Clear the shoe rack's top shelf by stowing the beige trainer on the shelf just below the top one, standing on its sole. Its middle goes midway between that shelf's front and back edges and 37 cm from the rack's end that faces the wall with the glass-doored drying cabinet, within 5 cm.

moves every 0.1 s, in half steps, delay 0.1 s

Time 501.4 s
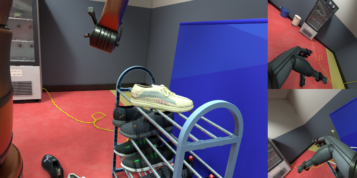C514 R466501452433510574572487568081t513490603i518589604m503590605r489590602e493430399 L339518437572515567568468434080t513510603i518411604m503411605r489410602e271452388

hold
R506506502499506502500
R516518509495516504500
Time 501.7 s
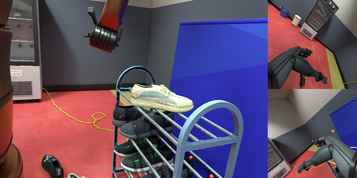C514 R466501452433510574573487567081t513490603i518589604m503590605r489590602e493430399 L339518437572515567568468434080t513510603i518411604m503411605r489410602e271452388

R524530515492528504500
R531538518490538507500
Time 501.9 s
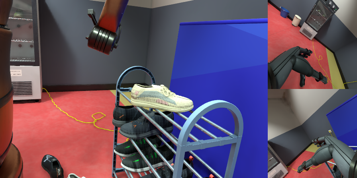C514 R469504454439510579578490562081t513490603i518589604m503590605r489590602e493431399 L339518437572515567568468434080t513510603i518411604m503411605r489410602e271452388

R536542521487548511500
R538546520485556511500
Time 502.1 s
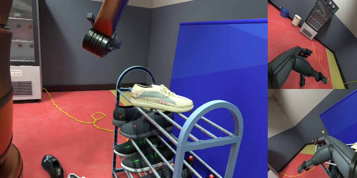C514 R473509456452512587587495549081t513490603i518589604m503590605r489590602e494435400 L339518437572515567568468434080t513510603i518411604m503411605r489410602e271452388

R534544517485560511500
R532540513485560511500
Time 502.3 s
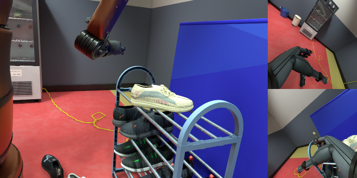C514 R477514458471515594596501529081t513490603i518589604m503590605r489590602e495439401 L339518437572515567568468434080t513510603i518411604m503411605r489410602e271452388

R527536510483560513500
R523534506482560511500
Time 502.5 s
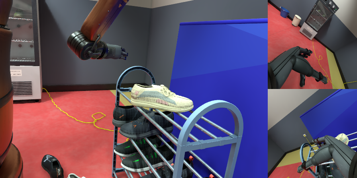C514 R482518460492520598600506507081t513490603i518589604m503590605r489590602e495444403 L339518437572515567568468434080t513510603i518411604m503411605r489410602e271452388

R519530504482560511500
R516526502485562511500
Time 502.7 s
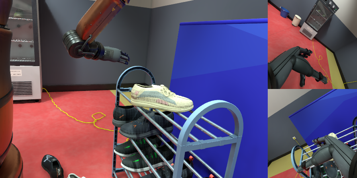C514 R484522460513526596598511484081t513490603i518589604m503590605r489590602e495448406 L339518437572515567568468434080t513510603i518411604m503411605r489410602e271452388

R513524499485562511500
R513524499482560511500
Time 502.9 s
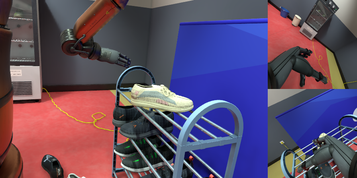C514 R487525460533532589591513461081t513490603i518589604m503590605r489590602e494453408 L339518437572515567568468434080t513510603i518411604m503411605r489410602e271452388

R511524498482560511500e479530539
R510524497483562513500e469508556
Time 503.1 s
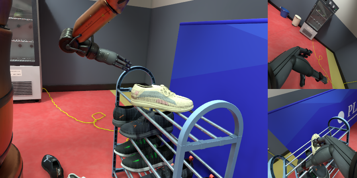C514 R489528460550540577580514441081t513490603i518589604m503590605r489590602e493458411 L339518437572515567568468434080t513510603i518411604m503411605r489410602e271452388

R508524499483560513500e464498560
R510526500483560513500e463492557
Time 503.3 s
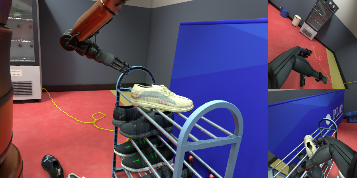C514 R490531459564546562563514424081t513490603i518589604m503590605r489590602e489459417 L339518437572515568568468434080t513510603i518411604m503411605r489410602e271452388

R513526499483562513500e460492555
R513530499483562513500e460498552
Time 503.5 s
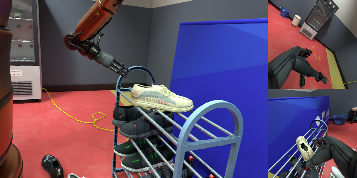C514 R491534459573552543544511411081t513490603i518589604m503590605r489590602e485458423 L339518437572515567568468434080t513510603i518411604m503411605r489410602e271452388

R510530500485556511500e460506545
R510528500486548509500e464510536
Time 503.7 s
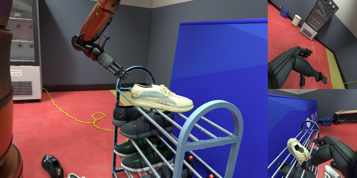C514 R493537458579558522522507403081t513490603i518589604m503590605r489590602e481458429 L339518437572515567568468434080t513510603i518411604m503411605r489410602e271452388

R512522501489538509500e470512530
R509520501493530507500e478516521
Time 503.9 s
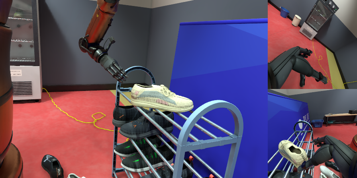C514 R494540458579561506505503400081t513490603i518589604m503590605r489590602e477459433 L339518437572515567568468434080t513510603i518411604m503411605r489410602e271452388

R504512501495520504500e485514514
Re494502505
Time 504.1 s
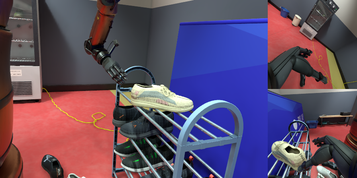C514 R494542458578563497495501400081t513490603i518589604m503590605r489590602e474461436 L339518437572515567568468434080t513510603i518411604m503411605r489410602e271452388

hold
hold
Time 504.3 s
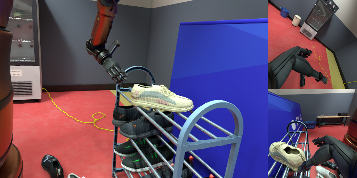C514 R494542457577563495493500400081t513490603i518589604m503590605r489590602e473462436 L339518437572515567568468434080t513510603i518411604m503411605r489410602e271452388

R504502501
R517512500500504500500
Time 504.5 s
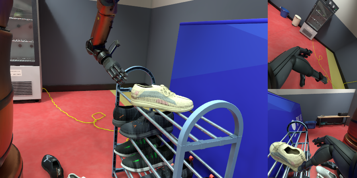C514 R495542457577563495493500400081t513490603i518589604m503590605r489590602e473462436 L339518437572515567568468434080t513510603i518411604m503411605r489410602e271452388

R532526501500508500500
R547538500500510500500
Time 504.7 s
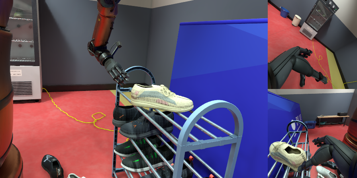C514 R497544457577563493491500400081t513490603i518589604m503590605r489590602e473463436 L339518437572515567568468434080t513510603i518411604m503411605r489410602e271452388

R558546498500512500500
R562550496500510500500
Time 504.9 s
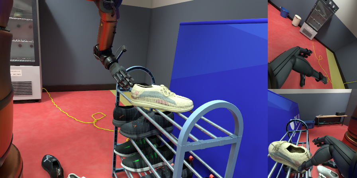C514 R503549457577563490487500401081t513490603i518589604m503590605r489590602e473467436 L339518437572515567568468434080t513510603i518411604m503411605r489410602e271452388

R560550492
R550540492
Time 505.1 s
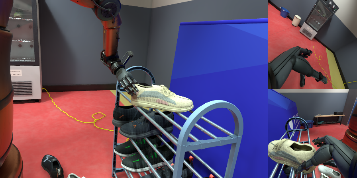C514 R510554457577563487483500401081t513490603i518589604m503590605r489590602e472474436 L339518437572515567568468434080t513510603i518411604m503411605r489410602e271452388

R537530493
R525520496
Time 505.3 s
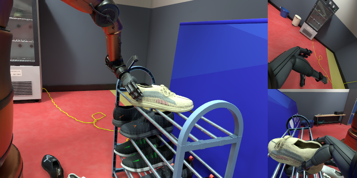C514 R515558456577563487484500401081t513490603i518589604m503590605r489590602e471479435 L339518437572515567568468434080t513510603i518411604m503411605r489410602e271452388

R517512497
R508506499
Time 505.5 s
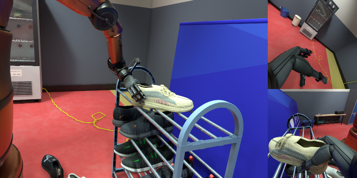C514 R517561455577563487484500401081t513489603i518589604m503590605r489590602e470483434 L339518437572515567568468434080t513510603i518411604m503411605r489410602e271452388

hold
hold
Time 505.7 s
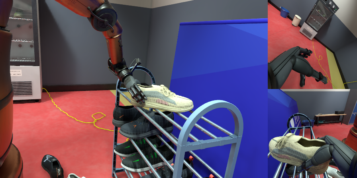C514 R517561455577563487484500401081t513489603i518589604m503590605r489590602e469483434 L339518437572515567568468434080t513510603i518411604m503411605r489410602e271452388

Rm500495500r500495500
hold
Rm500495500r500495500
Rm500495500r500495500
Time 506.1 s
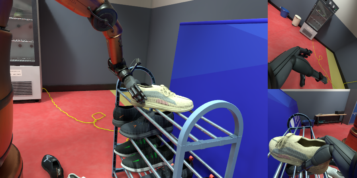C514 R517561455577563487484500401081t513489603i518589604m503586605r490586602e470483434 L339518437572515567568468434080t513510603i518411604m503411605r489410602e271452388

Rm500495500r500495500
Rm500495500r500495500
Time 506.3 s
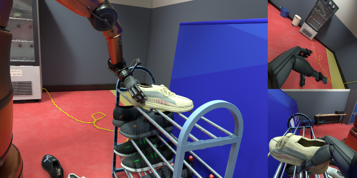C514 R517561455577563487484500401081t513489603i518589604m503583605r490583602e470483434 L339518437572515567568468434080t513510603i518411604m503411605r489410602e271452388

Rm500495500r500495500
Rm500495500r500495500
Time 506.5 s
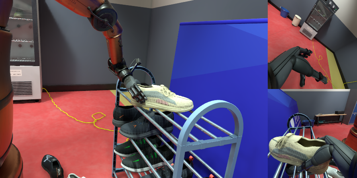C514 R517561455577563487484500401081t513489603i518589604m503580605r490580602e470483434 L339518437572515567568468434080t513510603i518411604m503411605r489410602e271452388

Rm500495500r500495500
Rm500495500r500499500
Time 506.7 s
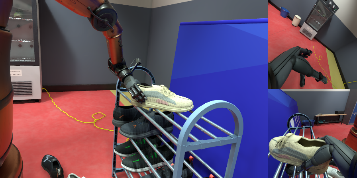C514 R517561455577563487484500401081t513489603i518589604m503576605r490577602e470483434 L339518437572515567568468434080t513510603i518411604m503411605r489410602e271452388

Rm500495500
Rt500507502i500496501m500499500
Rt500523504i500488503m500495499r500497500
Rt501537503i499480504m500490499r500494500
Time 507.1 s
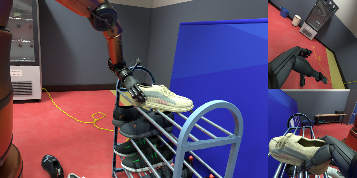C514 R517561455577563487484500401079t513490603i518588604m503575605r490577602e470483434 L339518437572515567568468434080t513510603i518411604m503411605r489410602e271452388

Rt501538500i499481503m500487498r500492500
R501494498500500497500m500485498r500491500
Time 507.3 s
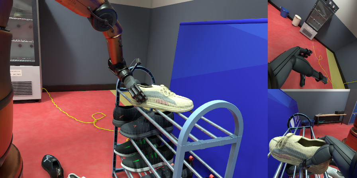C514 R517561455577563487484500401066t513499606i518581606m503575605r489577602e469483434 L339518437572515567568468434080t513510603i518411604m503411605r489410602e271452388

R501484498499500494500t501531499
R497472498500500493500t500531499i499488501r501493500
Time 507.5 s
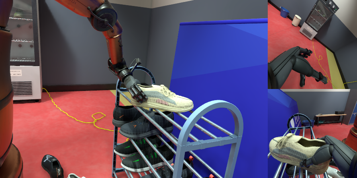C514 R517560455577563487484499401063t513501606i518579607m503574605r489576602e470483434 L339518437572515567568468434080t513510603i518411604m503411605r489410602e271452388

R491464496500500493500r501494500
R485468494
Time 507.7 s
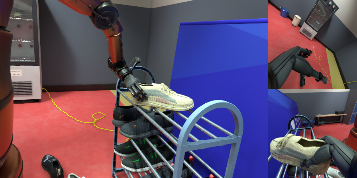C514 R517558455578561487484500401062t513500606i518577607m502574605r489576602e471480434 L339518437572515567568468434080t513510603i518411604m503411605r489410602e271452388

R483474493i499492501
R488484496
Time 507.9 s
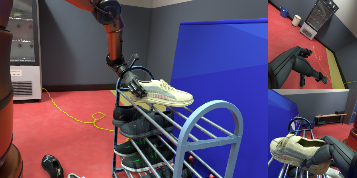C514 R516554455579560487484500401062t512501606i518576607m502574605r489576602e473476434 L339518437572515567568468434080t513510603i518411604m503411605r489410602e271452388

hold
hold
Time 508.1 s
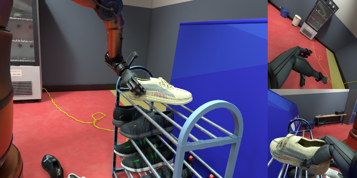C514 R514552454579560487484500401062t512501606i517577607m502574605r489576602e474474434 L339518437572515567568468434080t513510603i518411604m503411605r489410602e271452388

hold
R484498488500498500500
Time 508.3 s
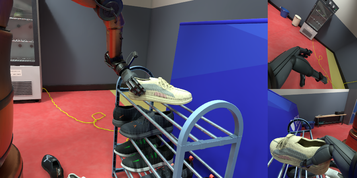C514 R514553454579560487484500401062t512501606i517577607m502574605r489576602e473474434 L339518437572515567568468434080t513510603i518411604m503411605r489410602e271452388

R464498474500494500500
R448498462500490500500
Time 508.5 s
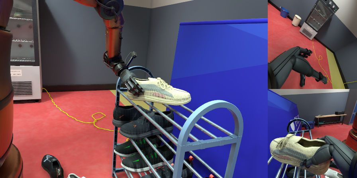C514 R512553453579560488485500401062t512501606i517577607m502574605r489576602e474473434 L339518437572515567568468434080t513510603i518411604m503411605r489410602e271452388

R435498453500488500500e518474489
R424498445500486500500e517476487
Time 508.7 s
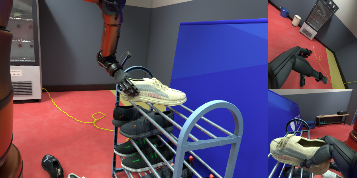C514 R506553448580560492490500401062t512501606i517577607m502574605r489576602e476469433 L339518437572515567568468434080t513510603i518411604m503411605r489410602e271452388

R416496442500486500500e509482494
R416496439500486500500
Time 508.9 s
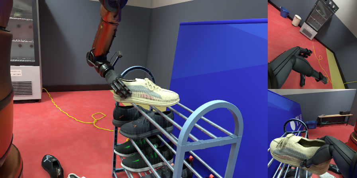C514 R497553442580560497496500400062t512501606i517577607m502574605r489576602e478467431 L339518437572515567568468434080t513510603i518411604m503411605r489410602e271452388

R416498439499484502500
R413498439499484502500
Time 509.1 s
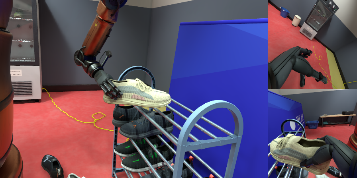C514 R488552436580560502502500400062t512501606i517577607m502574605r489576602e478465431 L339518437572515567568468434080t513510603i518411604m503411605r489410602e271452388

R413500439499484502500e487516511
R416506439500484500500
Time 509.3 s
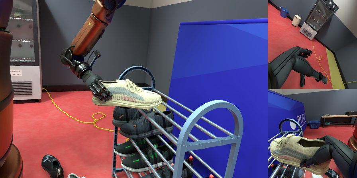C514 R478552430579561507508500400062t512501606i517577607m502574605r489576602e477465433 L339518437572515567568468434080t513510603i518411604m503411605r489410602e271452388

R420516437500484500500t500530499i499491501m502486498r501493500e458538531
R430536439500484500500e450554531
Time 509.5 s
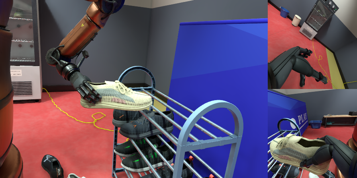C514 R469554423578561512515500401062t512501606i517577607m502574605r489576602e475468434 L339518437572515567568468434080t513510603i518411604m503411605r489410602e271452388

R443558446498484499500
R462578453498486499500
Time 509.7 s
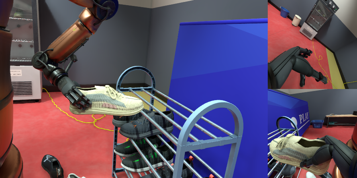C514 R462559417577561517521500402062t512501606i517577607m503574605r489576602e469474438 L339518437572515567568468434080t513510603i518411604m503411605r489410602e271452388

R483590463501488498500
R498596472501490498500
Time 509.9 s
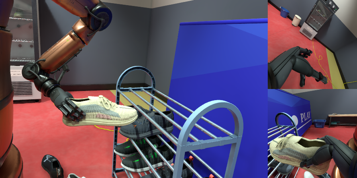C514 R459568412576561521526500403062t512500606i517577607m503574605r489576602e464484438 L339518437572515567568468434080t513510603i518411604m503411605r489410602e271452388

R511596481501492498500e474574474
R533590492501494498500
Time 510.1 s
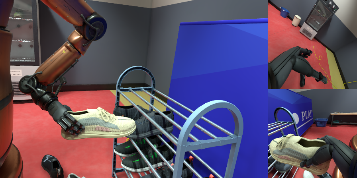C514 R459579410576560524530500405062t512500606i517577607m503574605r489576602e460493437 L339518437572515567568468434080t513510603i518411604m503411605r489410602e271452388

R552582500501494498500
R571562512501494498500
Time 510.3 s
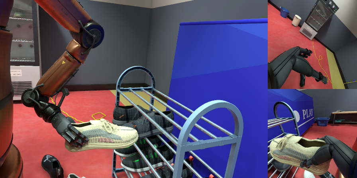C514 R464589410576560526532500405062t512500606i517577607m503574606r489576602e458500433 L339518437572515567568468434080t513510603i518411604m503411605r489410602e271452388

R585542522500496500500
R592522530500498500500
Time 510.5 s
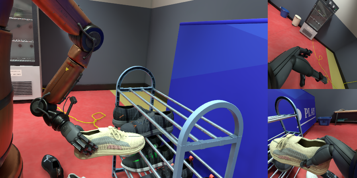C514 R472595411576559527534500406062t512500606i517577607m503574606r489576602e458503431 L339518437572515567568468434080t513510603i518411604m503411605r489410602e271452388

R595510532i499493501
R596504535e535482486
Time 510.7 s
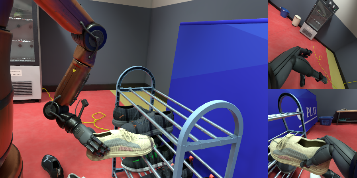C514 R482597415576559527534500406062t512500606i517577607m503574606r489576602e461502430 L339518437572515567568468434080t513510603i518411604m503411605r489410602e271452388

R597502536
R597502536
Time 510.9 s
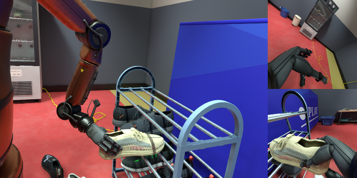C514 R493598418576560527534500406063t512501606i517578607m503574606r489576602e465500428 L339518437572515567568468434080t513510603i518411604m503411605r489410602e271452388

R594502534
R585502529
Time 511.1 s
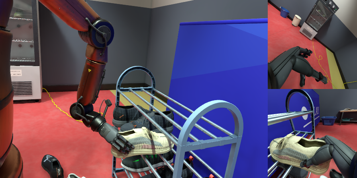C514 R504598422576560527534500406063t512501606i517578607m503574606r489576602e467499427 L339518437572515567568468434080t513510603i518411604m503411605r489410602e271452388

R574502527
R560506523
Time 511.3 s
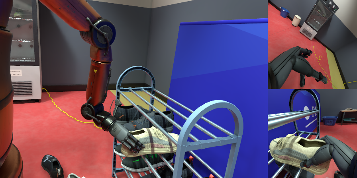C514 R515599426576560527534500406063t512501606i517578607m503574606r489576602e469499424 L339518437572515567568468434080t513510603i518411604m503411605r489410602e271452388

R549508518
R535508513
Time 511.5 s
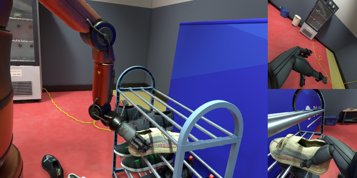C514 R519599428575560527534500406063t512501606i517578607m503574606r489576602e469500424 L339518437572515567568468434080t513510603i518411604m503411605r489410602e271452388

R523506509
R509504504
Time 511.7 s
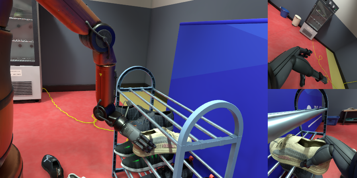C514 R523600429575560527534500406063t512501606i517578607m503574606r489576602e469502422 L339518437572515567568468434080t513510603i518411604m503411605r489410602e271452388

hold
Rt501529500r501493501
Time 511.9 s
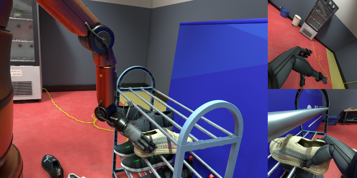C514 R524601430575560527534500406063t512500606i517578607m503574606r489576603e468504422 L339518437572515567568468434080t513510603i518411604m503411605r489410602e271452388

hold
Rr501491500
R500502500
R500508500
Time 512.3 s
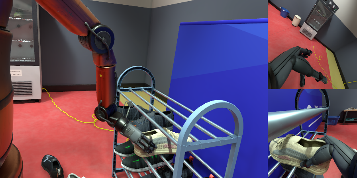C514 R524601430575560527534500406063t512500606i517578607m503574606r489576603e469504422 L339518437572515567568468434080t513510603i518411604m503411605r489410602e271452388

R498512499
R498510499
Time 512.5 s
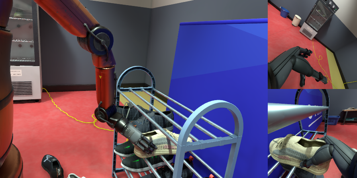C514 R524602430575560527534500406063t512500606i517578607m503573606r489575603e468505421 L339518437572515567568468434080t513510603i518411604m503411605r489410602e271452388

R500508500
R500510500
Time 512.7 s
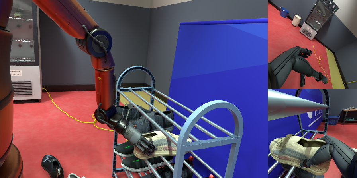C514 R524603430576560527534500406063t512500606i517578607m503573606r489576603e467506420 L339518437572515567568468434080t513510603i518411604m503411605r489410602e271452388

R500498500
Ri498493501m501487499r501491500
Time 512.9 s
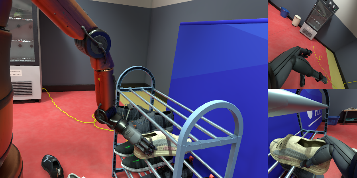C514 R524603430576560527534499406063t512500606i518578607m503574606r489576603e466507420 L339518437572515567568468434080t513510603i518411604m503411605r489410602e271452388

R501498498
hold
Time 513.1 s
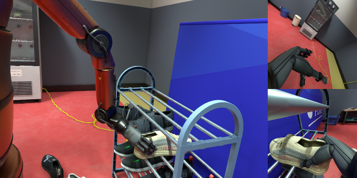C514 R524603430575560527534500406063t512500606i517578607m503574606r489576603e467506421 L339518437572515567568468434080t513510603i518411604m503411605r489410602e271452388

hold
hold
R500500500t500516501i499496500m501493499r501496500
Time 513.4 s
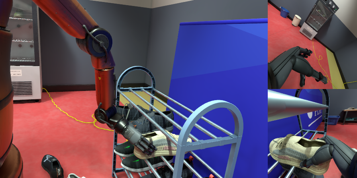C514 R524603430575560527534500406064t512500606i517579607m503573606r489575603e467506421 L339518437572515567568468434080t513510603i518411604m503411605r489410602e271452388

Rt500501500i500499500m500499500r500499500
Rt500498500i500503500m500502500r500502500
R500498500t500497500i500505500m500504500r500504500
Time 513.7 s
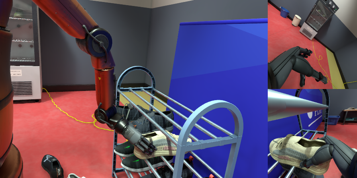C514 R524603430575560527534500406064t512499605i517578607m503574606r489576603e467506420 L339518437572515567568468434080t513510603i518411604m503411605r489410602e271452388

Rt501496499i500505499m500513499r500513500
Rt501496499i500504499m500516499
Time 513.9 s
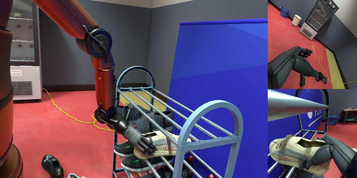C514 R524603430576560527534500406072t511494605i517583606m503576606r489578603e467506421 L339518437572515567568468434080t513510603i518411604m503411605r489410602e271452388

Rt502496499i500505498m501511499r500509499
Rt501496499i500506498
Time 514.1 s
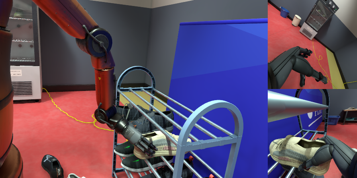C514 R524603430576559527534500406081t512491604i518586605m503588606r489588603e467506421 L339518437572515567568468434080t513510603i518411604m503411605r489410602e271452388

Rt501497499i500505498
Ri500505498
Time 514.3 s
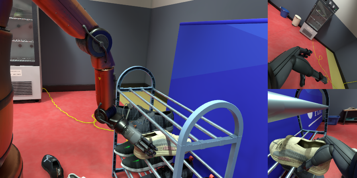C514 R524603430576559527534500406081t513489603i518587605m503590605r489590602e467506421 L339518437572515567568468434080t513510603i518411604m503411605r489410602e271452388

Ri500501500
Rt500501500
Ri500499500
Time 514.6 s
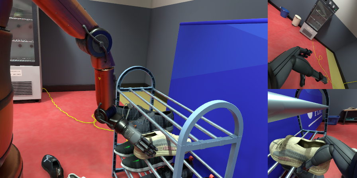C514 R524603430576559527534500406081t513487602i518590604m504590605r489590602e467506421 L339518437572515567568468434080t513510603i518411604m503411605r489410602e271452388

Rt500502500
Rt500501501
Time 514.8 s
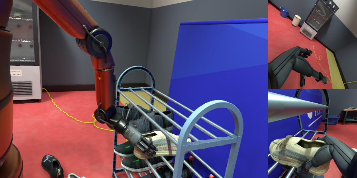C514 R524603430576559527534500406081t513488603i518589604m504590605r489590602e467506421 L339518437572515567568468434080t513510603i518411604m503411605r489410602e271452388

hold
hold
hold
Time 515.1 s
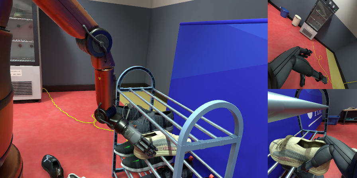C514 R524603430576559527534500406081t513489603i518589604m504590605r489590602e467506421 L339518437572515567568468434080t513510603i518411604m503411605r489410602e271452388

hold
hold
R486496495
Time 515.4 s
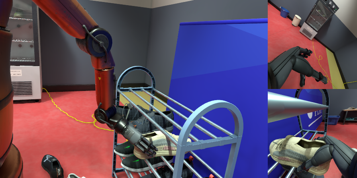C514 R524603430576559527534500406081t513489603i518589604m504590605r489590602e467506421 L339518437572515567568468434080t513510603i518411604m503411605r489410602e271452388

R471492489
R456486483t499500500
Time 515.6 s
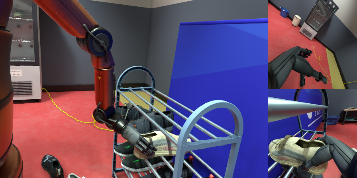C514 R521602429576559527534500406081t513489603i518589604m504590605r489590602e467505421 L339518437572515567568468434080t513510603i518411604m503411605r489410602e271452388

R438480477
R422470471
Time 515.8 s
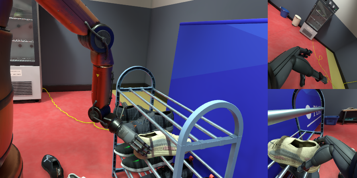C514 R516601427576559528534500406081t513489603i518589604m504590605r489590602e468503423 L339518437572515567568468434080t513510603i518411604m503411605r489410602e271452388

R413464467
R412462468
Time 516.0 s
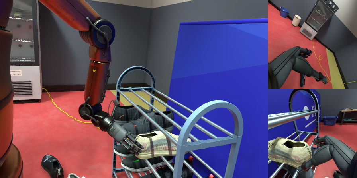C514 R507597423576559528534500406081t512489603i518589604m504590605r489590602e468499426 L339518437572515567568468434080t513510603i518411604m503411605r489410602e271452388

R418462470
R438468477
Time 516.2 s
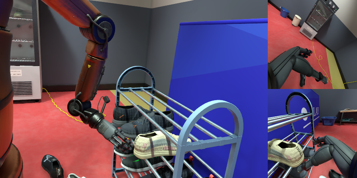C514 R497593420575559528534500406081t512489603i518589604m504590605r489590602e468496429 L339518437572515567568468434080t513510603i518411604m503411605r489410602e271452388

R457478484
R479488492
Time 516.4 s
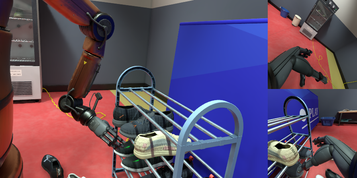C514 R491590418576559528534500406081t512489603i518589604m504590605r489590602e467493431 L339518437572515567568468434080t513510603i518411604m503411605r489410602e271452388

hold
hold
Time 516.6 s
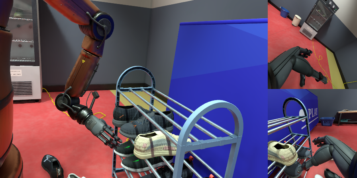C514 R489589417576559528534500406081t512489603i518589604m504590605r489590602e467493432 L339518437572515567568468434080t513510603i518411604m503411605r489410602e271452388

R500500500
hold
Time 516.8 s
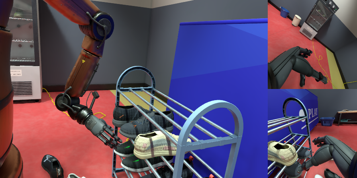C514 R489589417576559528534500406081t512489603i518589604m504590605r489590602e467493432 L339518437572515567568468434080t513510603i518411604m503411605r489410602e271452388

hold
hold
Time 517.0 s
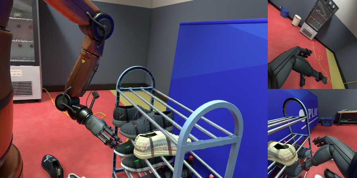C514 R489589417576559528534500406081t512489603i518589604m504590605r489590602e467493432 L339518437572515567568468434080t513510603i518411604m503411605r489410602e271452388

hold
hold
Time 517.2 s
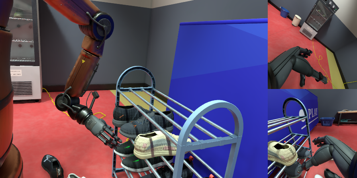C514 R489589417576559528534500406081t512489603i518589604m504590605r489590602e467493432 L339518437572515567568468434080t513510603i518411604m503411605r489410602e271452388

hold
hold
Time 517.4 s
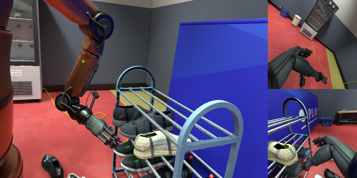C514 R489589417576559528534500406081t512489603i518589604m504590605r489590602e467493432 L339518437572515567568468434080t513510603i518411604m503411605r489410602e271452388

done
